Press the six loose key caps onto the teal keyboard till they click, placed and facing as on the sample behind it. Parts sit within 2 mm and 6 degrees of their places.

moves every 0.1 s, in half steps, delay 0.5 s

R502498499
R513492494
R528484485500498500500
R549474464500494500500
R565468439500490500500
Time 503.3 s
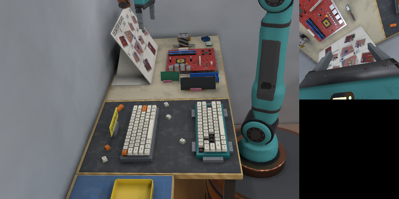C533 R482627609500600500458500409110

R574466406500488500500
R577468376500486500500
R571476350500486500500
R562484337500484500500
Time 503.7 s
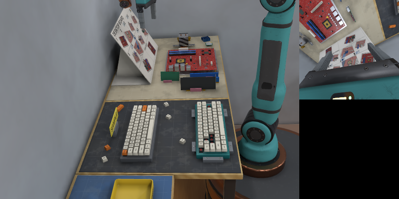C533 R484625607500600500459500409110

R551492331498484501500
R541498331498484501500
R532502334498486501500
R524506338498486501500
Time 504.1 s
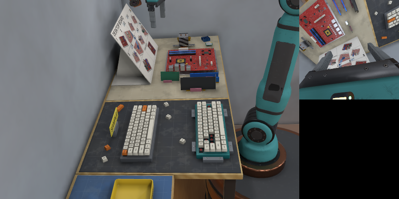C533 R496620591500600500466500406110

R516508341498486500500
R512510344498486498500
R506510350498486498500
R502510367498488500500
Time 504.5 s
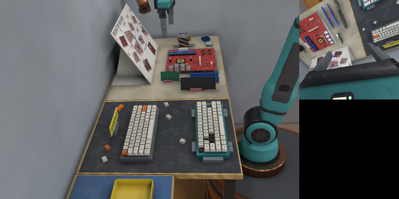C533 R504619563500600501474501403110

R500508389498490500500
R498506415
R498504440498496500500
R498502466
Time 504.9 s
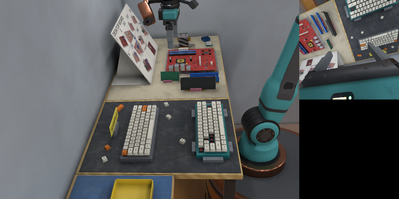C533 R507621537500600501483501402110

R500500484498498500500
hold
hold
hold
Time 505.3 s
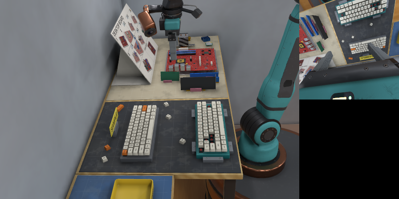C533 R507622519500600501488501401110

hold
hold
R502496500
R504496500
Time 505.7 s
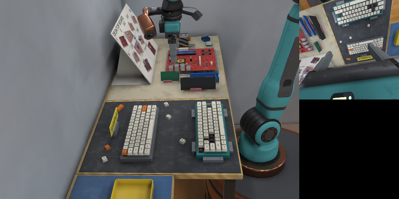C533 R507623516500600500489500401110

hold
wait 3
E489495
E464485
E431471
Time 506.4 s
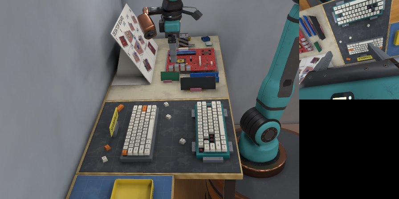C533 R507623516500600500489500401110

E398458
E375448
E366444
E372446
E392455
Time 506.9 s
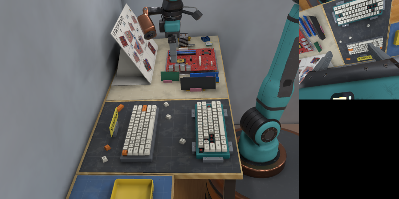C533 R507623516500600500489500401110

E425468
hold
hold
hold
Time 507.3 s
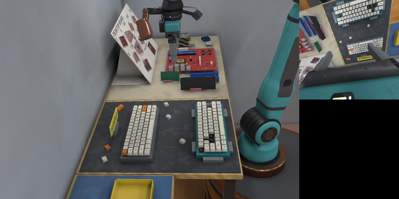C533 R507623516500600500489500401110

hold
hold
hold
hold
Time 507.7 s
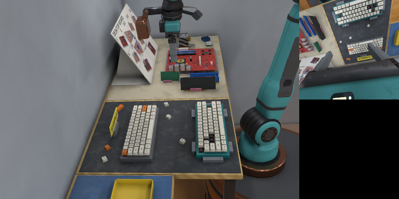C533 R507623516500600500489500401110

R481522508500484500484
R458546517500468500468
R422576529500452500500
R399592539500444500481
R384606545500440500500
R379614547500440500484
R379620549500440502500
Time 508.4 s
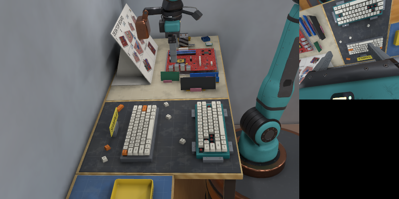C533 R506623516500600500491500400102

R377622549499440502484
R377622551499440502500
R377622549500440500500
R382616547502440501500
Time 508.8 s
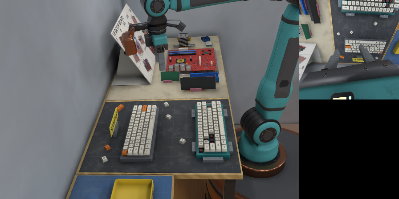C533 R491638522500600500521500402061

R389608545502440501500
R412594536500446503500
R438578526500454503500
R467548515500468503500
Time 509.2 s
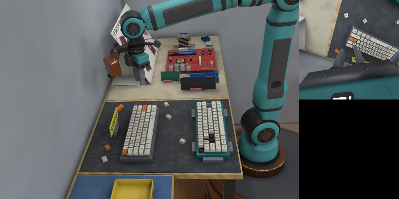C533 R470658530501600499554499416029

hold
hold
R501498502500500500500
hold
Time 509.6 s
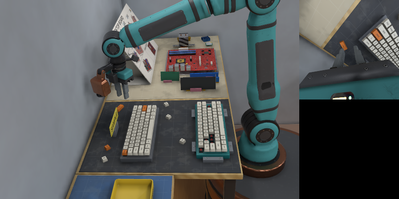C533 R450678537501600500580499439029

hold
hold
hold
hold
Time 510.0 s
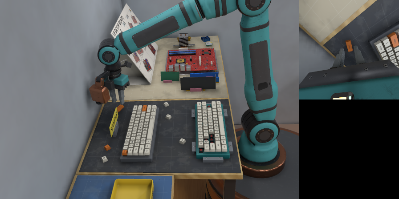C533 R446684539500600500587500451029

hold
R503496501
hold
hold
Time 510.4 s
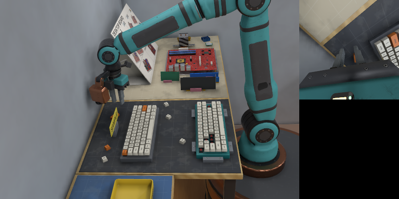C533 R446684539500600500587500451029

R515464498500486500500
R528430496500470500500
R546394493500456500500
R555380489500452500500
R552380490500452500500
R541394491500458500500
R524428496500472500500
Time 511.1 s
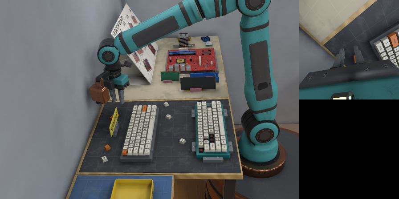C533 R446683539500600500588500452029

hold
hold
hold
hold
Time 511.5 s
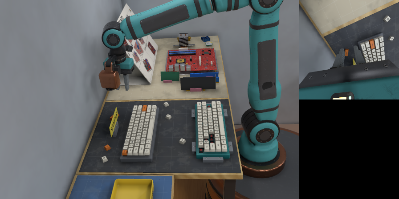C533 R454665538500600500597500477029

hold
hold
R486530485500508500512
R467566471500518500500
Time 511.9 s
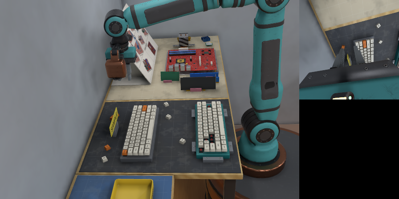C533 R457656537500600500599500489029

R440602451500528500500
R426616440500532500500
R434614442500530500500
R450602457498526500500
R474568474499518502500
hold
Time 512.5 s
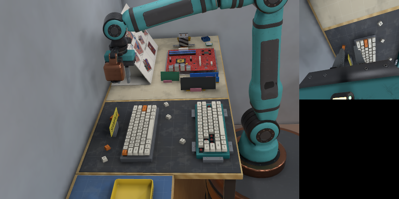C533 R454660535500600500599500485029

hold
hold
hold
hold
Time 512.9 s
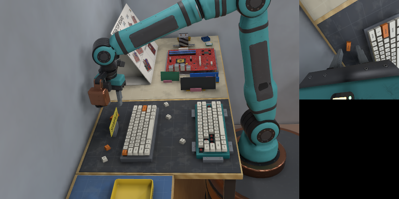C533 R443680526501600500595499468041

hold
R501514502
R500530500
R502540499
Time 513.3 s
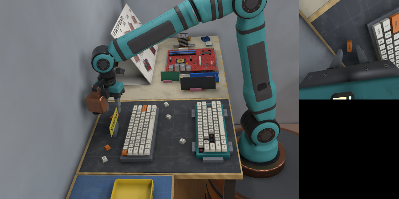C533 R441684525500600500593500464041

R503536501
R503524501
R503514501
hold
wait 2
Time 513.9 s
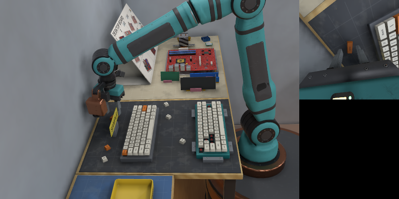C533 R441688524500600500593500464041

R503498501500500500483
hold
hold
hold
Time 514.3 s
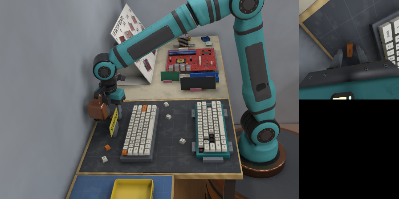C533 R441692525500600500593500464041

R502496499500500500490
hold
hold
R501498502
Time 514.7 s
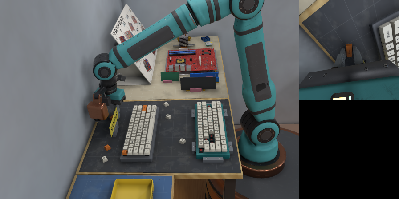C533 R441692525500600500593500464024

R501498502500500500496
hold
hold
R503454501
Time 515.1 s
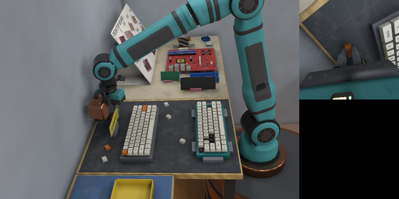C533 R441692524500600500593500464018

R504412500
R511378500
R523376500500496500500
R555400498500494500500
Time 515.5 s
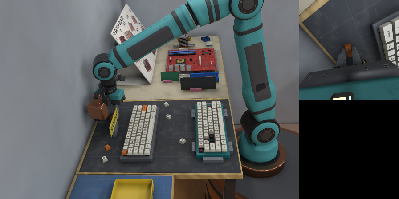C533 R441692524500600500593500464018

R591432498500490500500
R631462497500490500500
R656482496500488500500
R670498496500488500500
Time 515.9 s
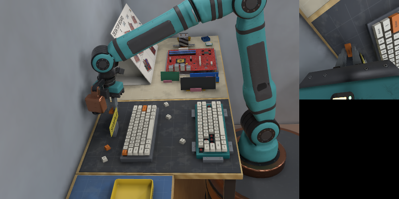C533 R441681524500600500593500464018

R673508496499488498500
R674516495499490498500
R675520494499490498500
R676524494500490500500
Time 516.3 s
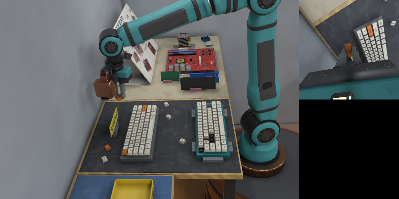C533 R454668524500600500595500469018

R676524495500488500500
R675526496500488498500
R671526496498488498500
R654528496498490498500
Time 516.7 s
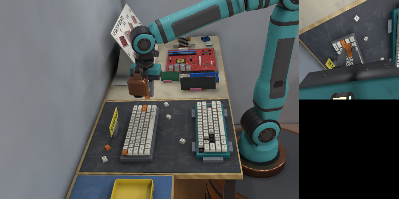C533 R483669523500600500597500475018

R629528497500490498500
R589528497500492498500
R550526497500494498500
R522524497
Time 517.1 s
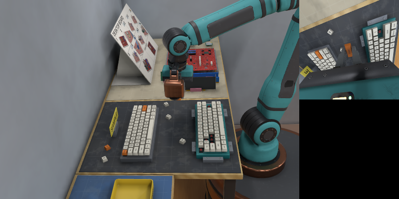C533 R512673522499600501598501482018

R508524497500498500500
R502516498
hold
hold
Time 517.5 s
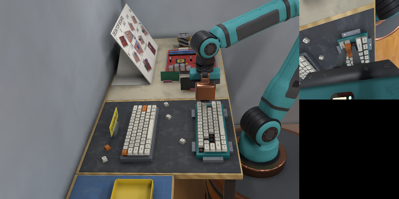C533 R535678522500600500599500488018

hold
hold
hold
hold
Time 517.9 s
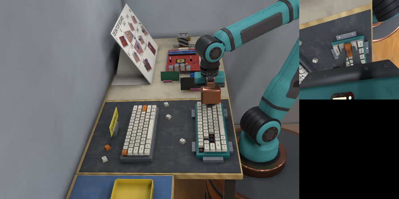C533 R538682522500600500599500489018

hold
hold
R498500498
hold
hold
R500500498
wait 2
R500500500500500500510
R500498500500500500506
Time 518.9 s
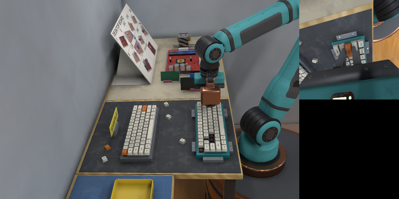C533 R538683521500600500599500489018

hold
hold
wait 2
R502494498
R502490500500500500492
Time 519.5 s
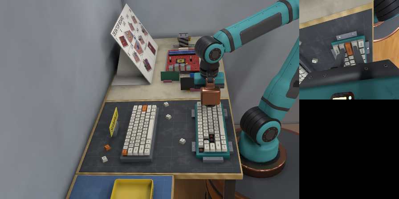C533 R538683521500600500599500489024

hold
R500494500
hold
R500500498500500500484
R500506498
R500512498
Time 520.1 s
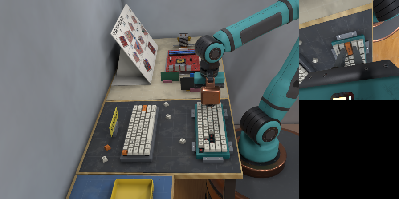C533 R538682521500600500599500489020

R500516500
R500518500
hold
hold
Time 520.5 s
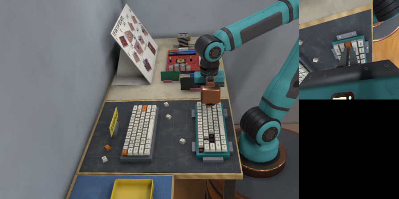C533 R538682522500600500599500489000

hold
R496482500500502500500
R487456505500508500515
R464450516500526500500
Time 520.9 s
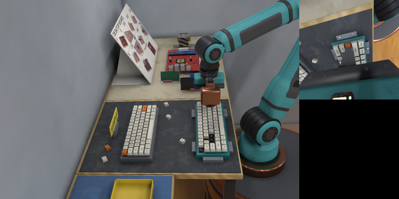C533 R538683521500600500599500489000

R437464526500544500525
R411490536502562498500
R391506544502574500500
R381518548502582499500
R380524549501584502500
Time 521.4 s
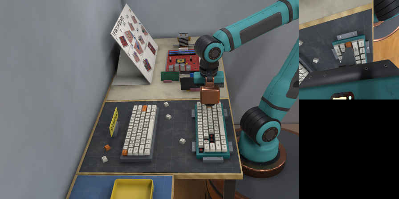C533 R537681522500600500599500488004

R383528550501582502500
R389528547501576502500
R410526538501562501500
R436520527502544501500
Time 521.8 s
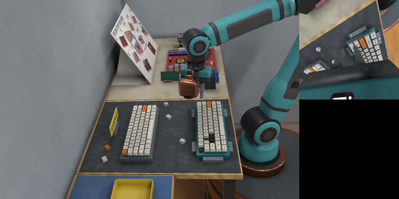C533 R524677527501600499591499458029

R464512515502526501500
hold
hold
hold
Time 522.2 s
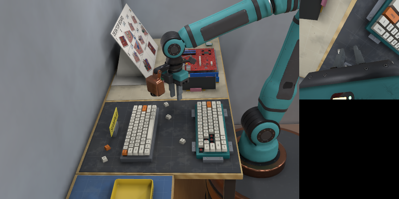C533 R504681535500600499561499421029

hold
hold
hold
hold
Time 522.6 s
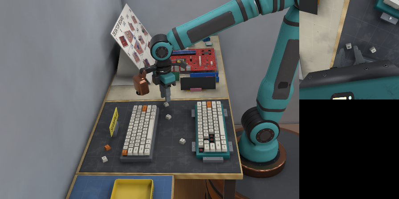C533 R495684539501600499543499410029

R503498499
R504498500
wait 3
R503514499
R504530500500498500500
R504538500
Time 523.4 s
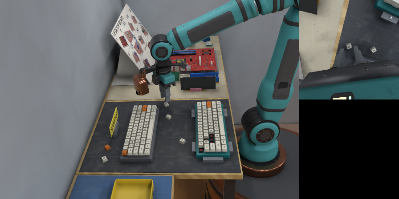C533 R495685539500600500543500410029

R504534502
R502524501
R502516501
hold
hold
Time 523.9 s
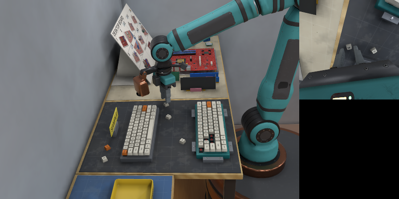C533 R496687539500600500544500410029

hold
R501498498500500500486
hold
hold
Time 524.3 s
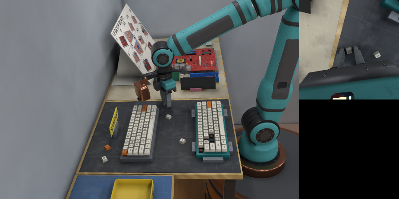C533 R496692539500600500544500410029

hold
R502498501499500502496
hold
hold
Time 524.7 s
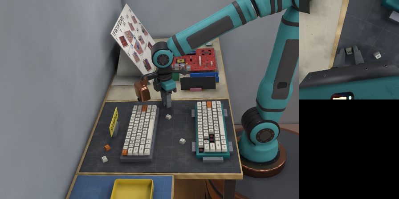C533 R496692539500600500544500410017

hold
R505460494502478501500
R511424483502452501500
R521410455500422500500
R536426425500402500500
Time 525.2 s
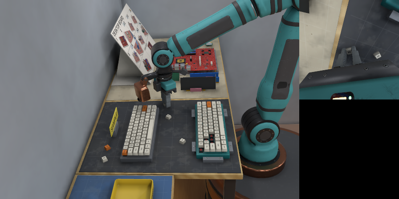C533 R496692539500600499544499410017

R549450393498386499500
R562468371499378499500
R568482360499374498500
R569492354499372498500
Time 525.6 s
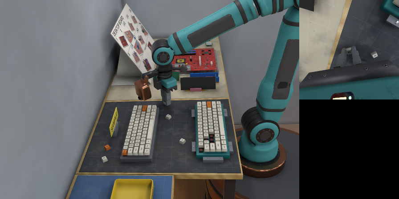C533 R496687538500600500554500416017

R569496354500372498500
R569498354498372498500
R570500354498372498500
R568502357497372497500
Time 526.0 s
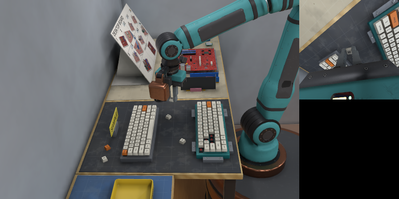C533 R503677523499600501593501463017

R562504371499376497500
R553510390499384499500
R537520423499400498500
R522530455499422498500
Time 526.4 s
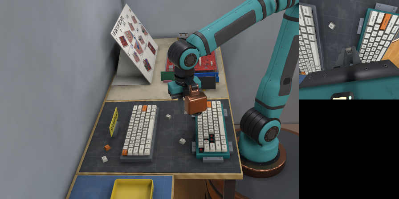C533 R514676498499600501593500536017

R510532480499450498500
R505528493
R504516497
hold
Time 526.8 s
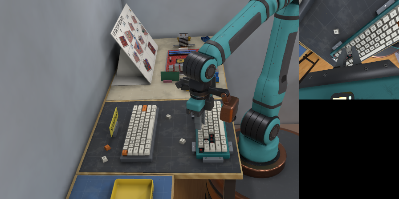C533 R524677477499600501545499589017

hold
hold
hold
hold
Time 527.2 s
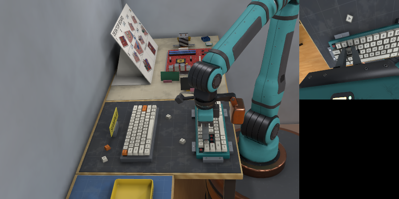C533 R527682471500600500511500599017

hold
R502498500500500500510
R502498500500500500506
hold
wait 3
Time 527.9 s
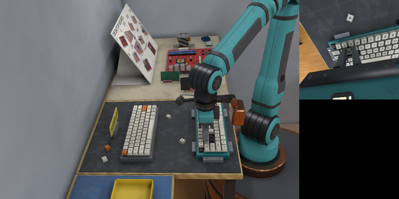C533 R527683471500600500510500599017

R504494500
R506490499500500500493
R506490499
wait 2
R502498500500500500484
R502504502
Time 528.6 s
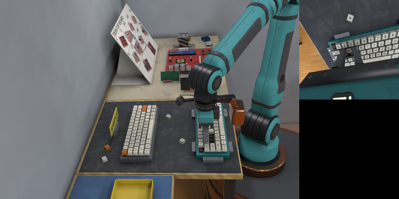C533 R527683471500600500510500599023

R502510502
R502516500
R502516500
R502514500
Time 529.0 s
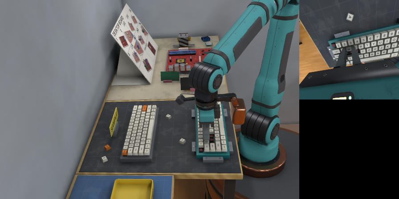C533 R528682470501600500510500599016

hold
hold
R502500500500500500500
R502490500500502500515
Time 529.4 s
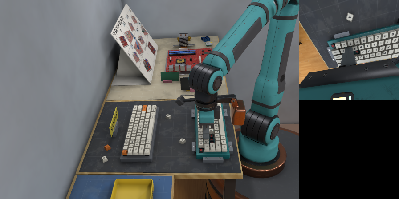C533 R528683471501600500510500599000

R496478500500508500500
R484470500500514500523
R450470504500522500500
R414476506500530502500
R375482508500536502500
R350488509500538502500
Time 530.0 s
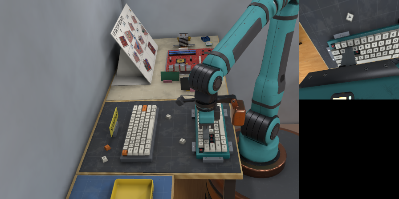C533 R528683471500600500511500599006

R337492511500540500500
R331494514500540500500
R330498513501540502500
R331500513501540502500
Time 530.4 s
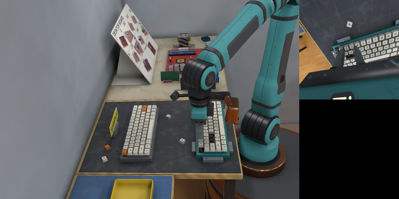C533 R520678471501600500522500598029

R331504514501540502500
R332508512501540502500
R338514511501540502500
R348522511500538503500
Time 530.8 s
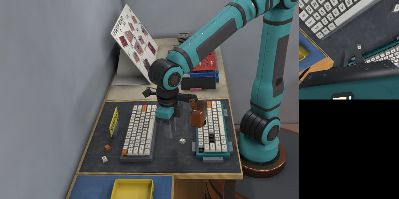C533 R494677473501600500544500590029

R378530509500536503500
R412534507500530503500
R451524505500520503500
R479512501500510503500
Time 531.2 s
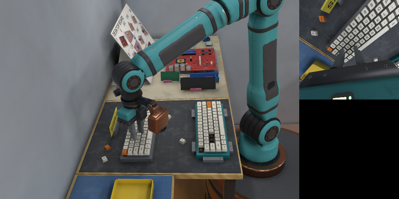C533 R465678475501600500563499577029

hold
R502498501
hold
hold
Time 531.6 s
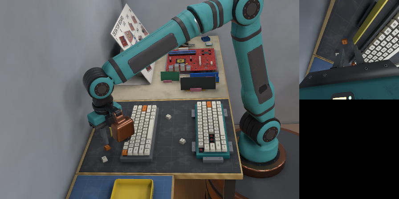C533 R443683476501600500578499562029

hold
hold
hold
hold
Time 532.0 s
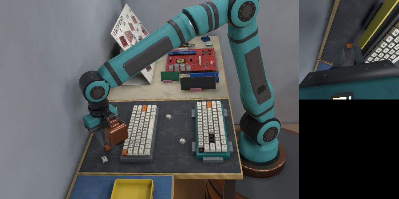C533 R440685476500600500581500558029

hold
hold
R503512502500502500500
R503528502500504500500
R503538502500504500500
R502534501
R502522501
R502514501
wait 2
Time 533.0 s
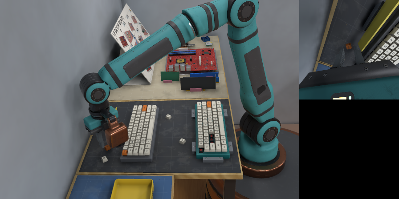C533 R440688477500600500582500557029

hold
R502496501500500500485
hold
hold
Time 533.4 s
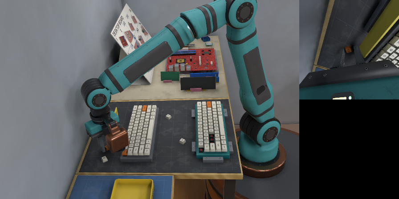C533 R440692477500600500582500557029

hold
R503498499
hold
hold
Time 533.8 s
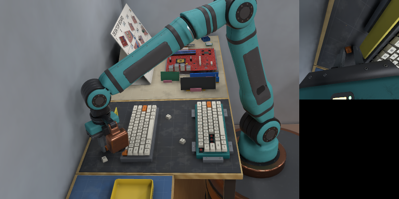C533 R440692477500600500582500557017

R507468500500506500500
R518440498500512500500
R547418491500518500500
R581418486500524500500
R612434477500528500500
R633456472500530500500
R643476469500530500500
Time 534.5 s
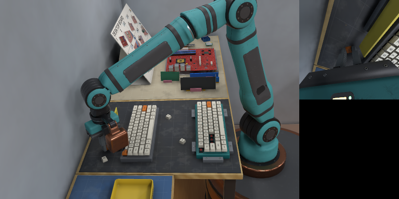C533 R440690477500600500583500555018

R648490468500530500500
R650496469500530500500
R648500469498530499500
R649502469498530499500
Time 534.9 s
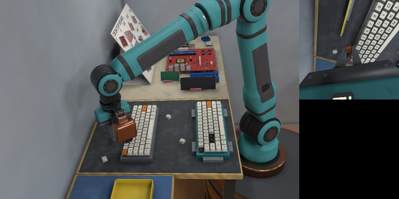C533 R454678474500600500590500543018

R648504469498530500500
R649506469498530498500
R646508470498530498500
R632510472500528498500
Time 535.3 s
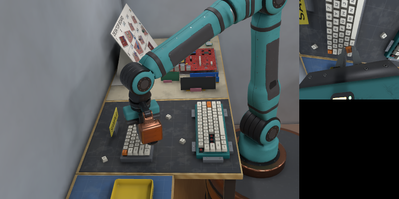C533 R478676468499600501596500526018

R612510477500528500500
R576512484500524500500
R544514491498518500500
R520518495498512498500
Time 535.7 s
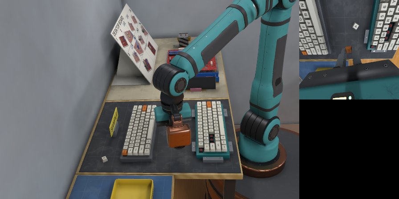C533 R503677463500600500600500509018

R508518497
R504512500500502500500
hold
hold
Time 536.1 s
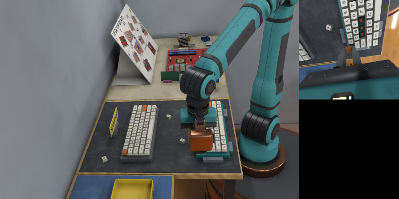C533 R520679459499600501600501493018

hold
hold
hold
hold
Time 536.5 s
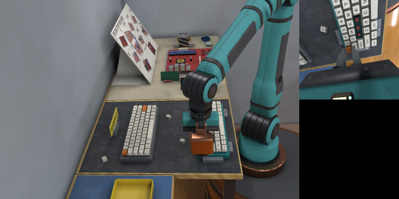C533 R522682459500600500599500489018

R502500500
hold
hold
R502498500500500500510
R502498502500500500506
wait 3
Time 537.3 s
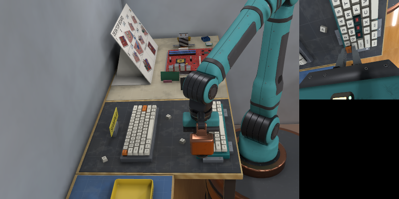C533 R522683459500600500599500490018

R502498500
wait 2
R502492502
R502488504500500500492
R502488504
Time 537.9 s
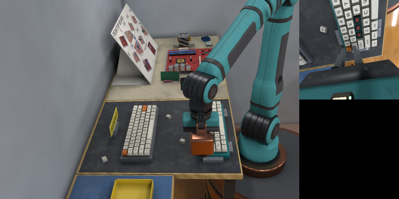C533 R522683459500600500599500490024

R502492504
hold
R502498502500500500484
R502504502
R502510500
R502516500
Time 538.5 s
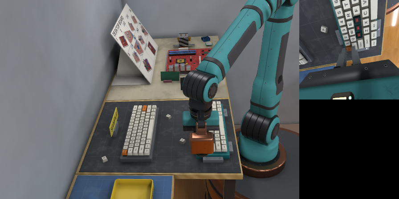C533 R522682459500600500599500490016

R502518500
hold
hold
hold
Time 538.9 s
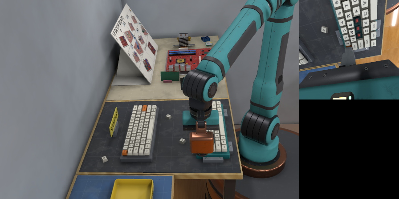C533 R522682459500600500599500490000

R496478500500498500500
R484450502500496500515
R452446503500490500500
R418464506500484500525
R382486505500478500500
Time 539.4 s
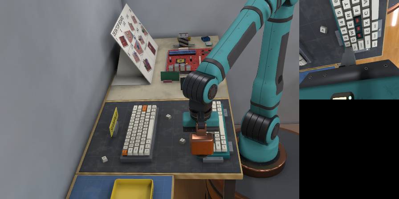C533 R522683459500600500599500490000

R360496506500472502500
R346498505500470502500
R342500507500468502500
R339500507500468502500
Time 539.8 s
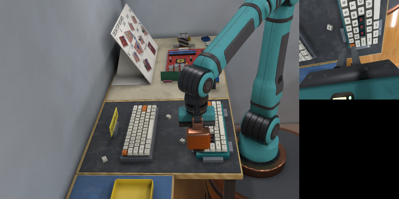C533 R517677459500600500600500493025

R340502508500468502500
R341506509502468502500
R341510507502468502500
R345516507502468501500
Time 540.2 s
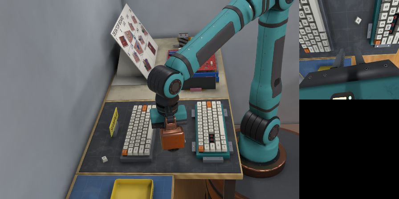C533 R493676460501600500600499509029

R355522507500470500500
R385532507499476502500
R418534505499484502500
R456524504
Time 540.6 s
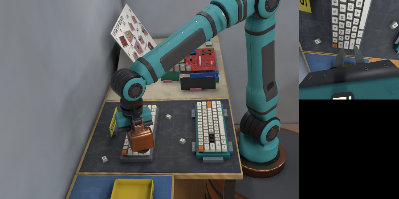C533 R466677461501600500596500527029

R482512500
hold
hold
R502498501
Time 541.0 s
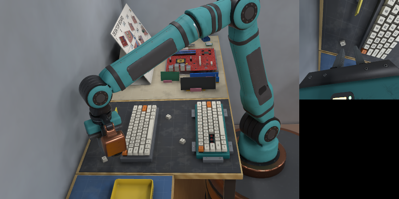C533 R442682462501600500590499543029

hold
hold
R502514501500498500500
R502530501
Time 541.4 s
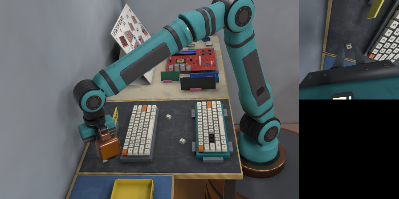C533 R438685462500600500589500545029

R502538501
R502534501
R502522501
R502512501
R504504502
hold
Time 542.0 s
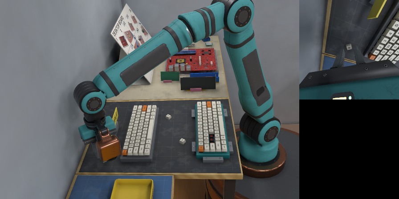C533 R438687462501600500589500546029

hold
hold
R502498501499498502486
hold
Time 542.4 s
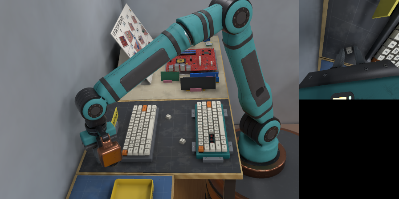C533 R438692462501600500589500546029

hold
R503496499500500500500
R503496499500500500496
hold
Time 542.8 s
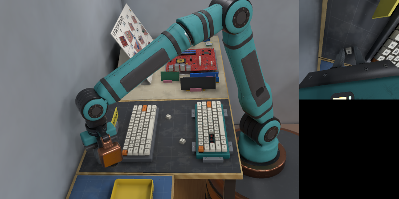C533 R438692463501600500589500546027

hold
R508464502500504500500
R521430504500510500500
R554410510500516500500
R591416514500520500500
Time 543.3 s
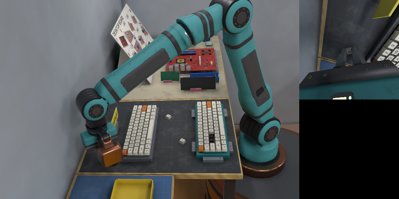C533 R438692462500600500589500546018

R628440520502522501500
R654464522500524500500
R666484526500524500500
R671492526500524500500
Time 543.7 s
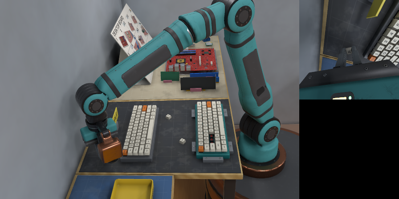C533 R440686463500600500590500543018

R672498526501526498500
R671500526501526498500
R670504527500526498500
R670504526498524500500
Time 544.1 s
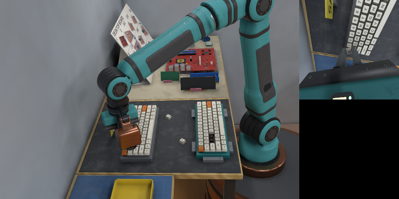C533 R461677466499600500595501531018

R672506525498524500500
R668508525498524498500
R651508524500524498500
R627510519500524498500
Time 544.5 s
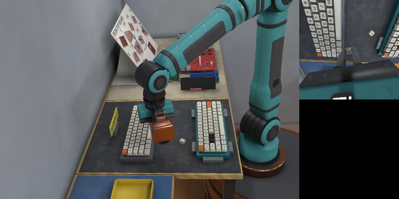C533 R490677470500600500599500517018

R588512512500520498500
R552514506500516498500
R524516503
R510518501
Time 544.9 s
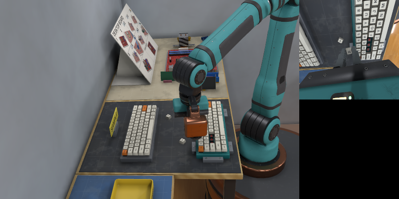C533 R519678474499600500600501502018

R504514500
hold
hold
hold
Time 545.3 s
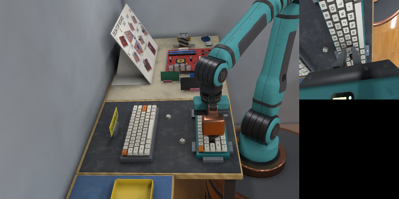C533 R533680476500600500600500491018

hold
hold
hold
hold
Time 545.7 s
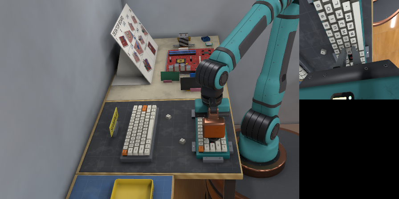C533 R533683477500600500599500490018

hold
hold
R500500500
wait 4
R502498498
hold
R502498498500500502510
R502498500500500502506
hold
hold
hold
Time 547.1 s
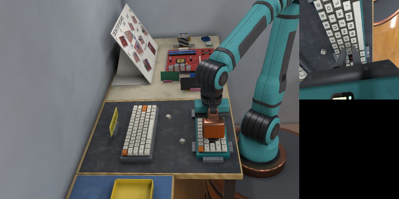C533 R533683476500600500599500490018

hold
R502494498
R502488498500500500492
hold
R502492498
hold
R502500500500500500484
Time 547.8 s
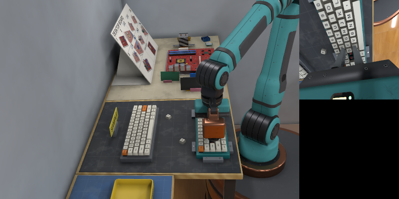C533 R533683476500600500599500490024

R502506500
R502512500
R502516500
R502516500
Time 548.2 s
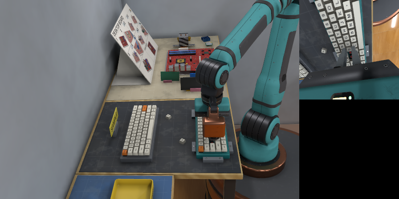C533 R533682476500600500599500490016

R502514500
hold
hold
R498480504500498500500
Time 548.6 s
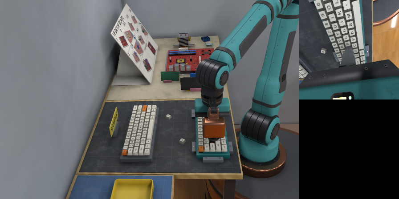C533 R533682476500600500599500490000

R489452513500492500515
R469446535500476500500
R449464561500458500525
R424494586500440500500
R410510605500428500500
R401520614502422500500
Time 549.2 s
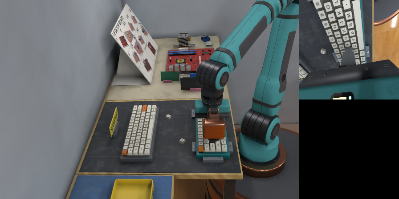C533 R533683476500600500600500490000

R398524617502420500500
R401526614502422501500
R407526608502428501500
R425524588503442502500
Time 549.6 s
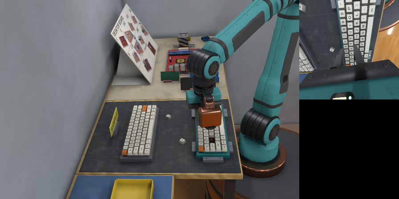C533 R525676485500600499599500511029

R446520564503456502500
R470512538
R487506518501488501500
hold
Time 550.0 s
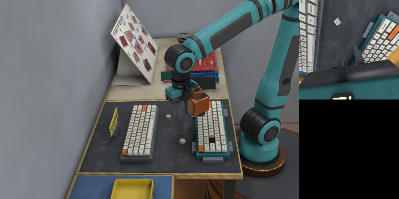C533 R508680504501600499584500554029

hold
hold
hold
hold
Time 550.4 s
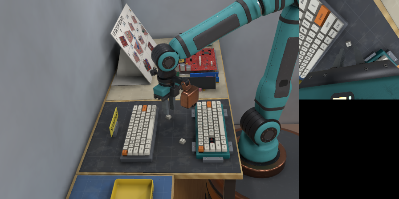C533 R498684516500600500566500575029

R502514499500498500500
R500530500
R500538500
R500534500
R500524500
R503516500
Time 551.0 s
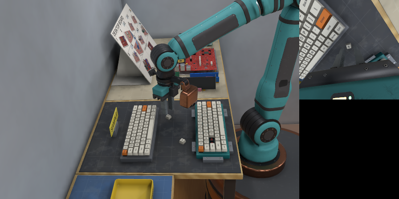C533 R497684517500600500564500576029

hold
hold
hold
R500498500500498500486
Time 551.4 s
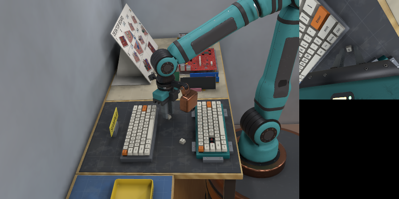C533 R497690517500600500564500577029

hold
hold
hold
hold
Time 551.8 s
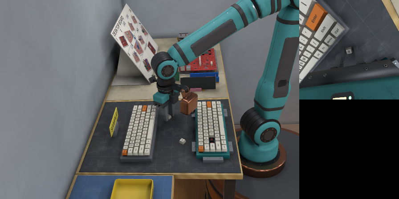C533 R497692517500600500564500577029

R503498500500500500496
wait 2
R505462496500524500500
R510430490501548502500
R525418471501576502500
R542430451500596500500
R554452433500606500500
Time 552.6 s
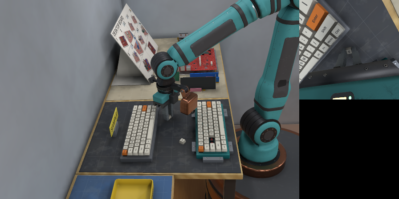C533 R497692517500600500563500578017

R564468423499610502500
R566480420499610502500
R566488419498608500500
R566494420498608500500
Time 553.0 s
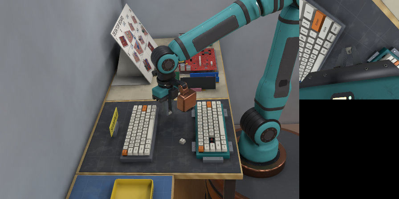C533 R498684515500600500579500561017

R566498420498606500500
R566502420498606501500
R566504420498606501500
R566506420497606499500
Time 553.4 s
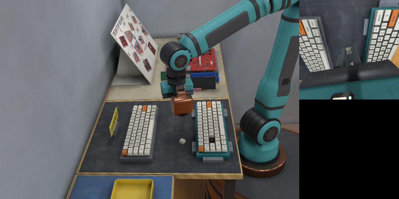C533 R508677503500600501600500503017

R564508422499608499500
R559510429498610499500
R547512443500602500500
R532514462500588500500
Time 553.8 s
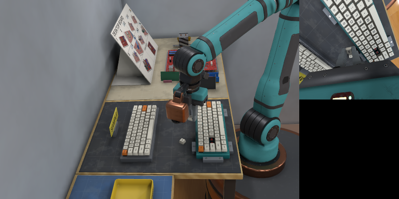C533 R518677489500600501582501443017

R518516479500564500500
R509520490
R504516498
R502510500
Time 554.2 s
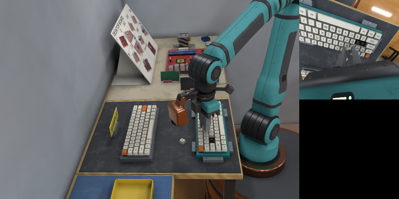C533 R529678476500600500533500406017

hold
hold
hold
hold
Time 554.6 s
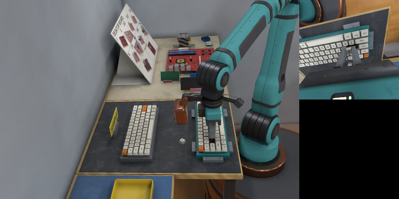C533 R533681471500600500491500400017

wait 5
R502498500500500500510
R502498500500500500506
hold
hold
hold
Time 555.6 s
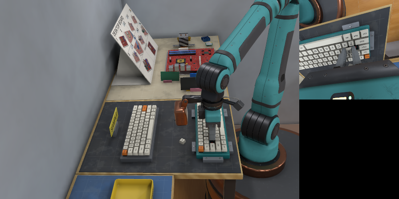C533 R533683471500600500490500400017

hold
R500494500
R500488500500500500493
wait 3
R502498500500502500484
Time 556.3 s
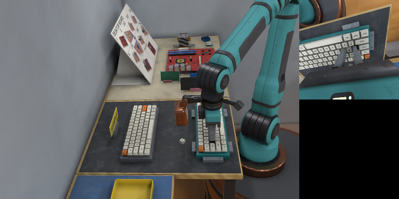C533 R533683471500600500490500400023

R502504500
R502510500
R502516500
R502518500
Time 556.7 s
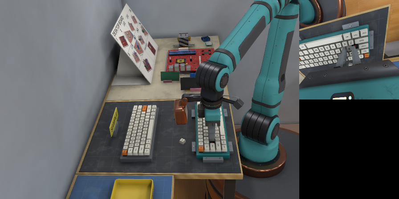C533 R532682471500600500490500400016

hold
hold
hold
R498480500500502500500
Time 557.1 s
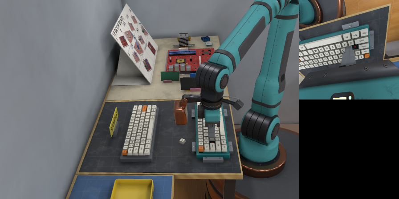C533 R532683471500600500489500401000

R486452504500508500529
R459448511500526500500
R430468521500546500500
R401504528500564500500
R388526531500572502500
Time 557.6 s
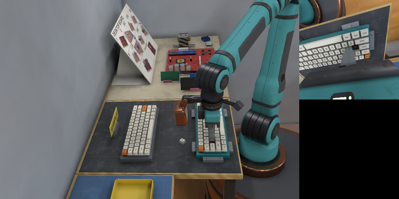C533 R532683471500600500489500401000

R402540528501562502500
R426542522501548502500
R459528513501528502500
R483514507
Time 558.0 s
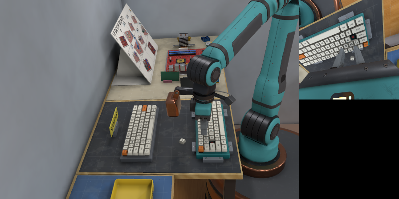C533 R525677473501600500472500404029

hold
hold
hold
hold
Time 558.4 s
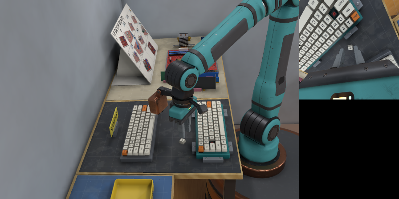C533 R509683478501600500441500419029

hold
R503516500500502500500
R503532500500506500500
R503540500
R501536502
R501524502
R501514502
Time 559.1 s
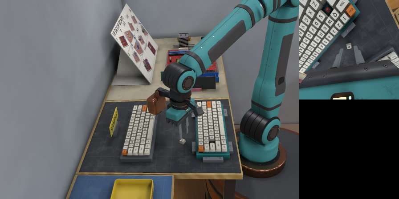C533 R507684478500600500439500421029

R503506500
hold
hold
R503498500500500500485
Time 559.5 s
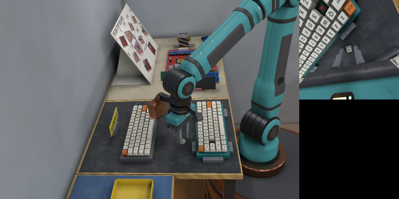C533 R507690478500600500437500423029

hold
hold
hold
hold
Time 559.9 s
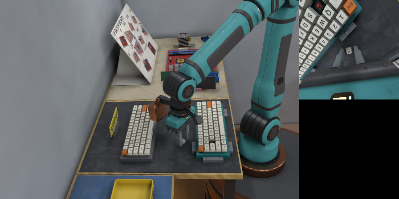C533 R507692478500600500437500423029

hold
R504470499500478500500
R509442498500454500500
R521428491500424500500
R533432485500404500500
R549448478500390500500
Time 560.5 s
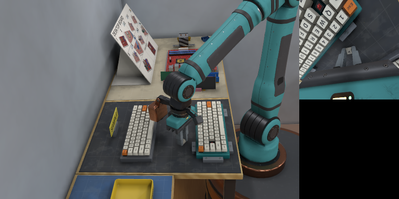C533 R507692478500600500437500423018

R557462475498382501500
R563478472498378500500
R565488472498376498500
R565496471500374498500
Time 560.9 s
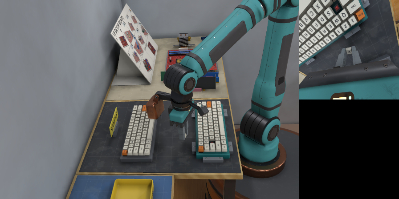C533 R509684477500600500462500408018

R564500470501376498500
R558506474498380499500
R549508478499388499500
R535512487499404498500
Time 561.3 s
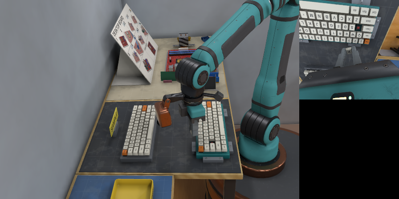C533 R519678473499600500530500405018

R521514492500424500500
R509518497500452500500
R504518499500476500500
R502514500
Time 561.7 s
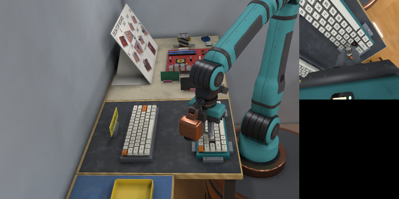C533 R529679468500600500586500448018

hold
hold
hold
hold
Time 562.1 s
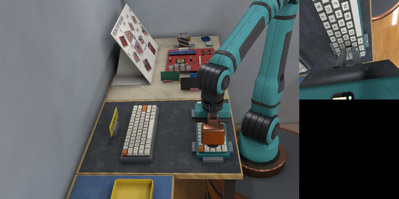C533 R532681467500600500599500488018

hold
hold
R502498500500500500510
R502498500500500500506
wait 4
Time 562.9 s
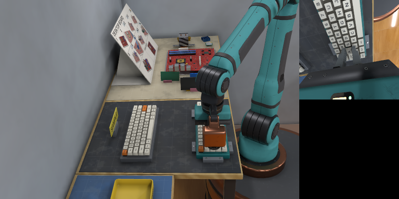C533 R532683467500600500599500490018

R504494500
R504488500500500500492
hold
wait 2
R502498500500500500484
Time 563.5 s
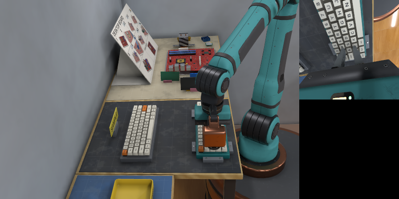C533 R532683467500600500599500490024

R502504500
R502510500
R502516500
R502518500
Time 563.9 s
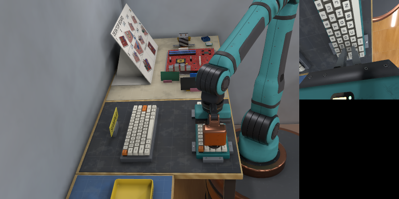C533 R532682466500600500599500490016

hold
hold
R502514500500500500500
hold
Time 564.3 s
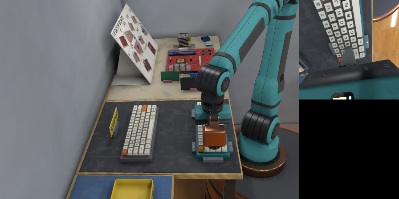C533 R532683466500600500599500490000

hold
R502484500
R502452500500500500540
R502416500500500500540
R504394502500500500540
R502394502500500500540
R502404500500500500540
R502436500500500500540
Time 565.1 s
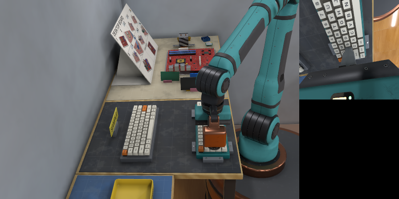C533 R532683466500600500599500490000

R502466500500500500526
hold
hold
hold
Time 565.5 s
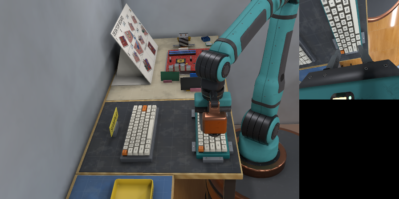C533 R532668466500600500599500490064

hold
hold
hold
hold
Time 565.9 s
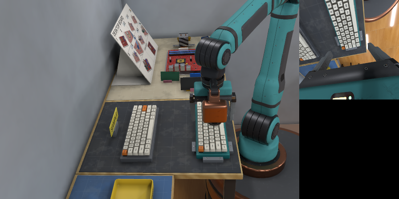C533 R532660467500600500599500490110

hold
hold
hold
hold
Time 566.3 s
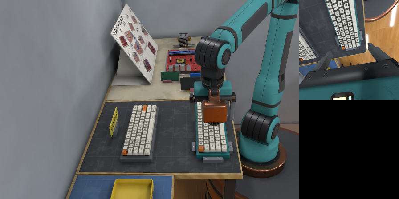C533 R532660467500600500599500490110

hold
hold
hold
hold
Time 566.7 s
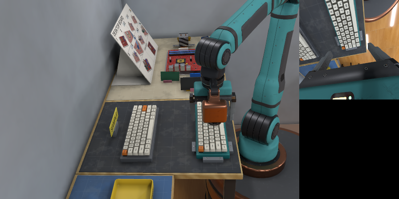C533 R532660466500600500599500490110

done
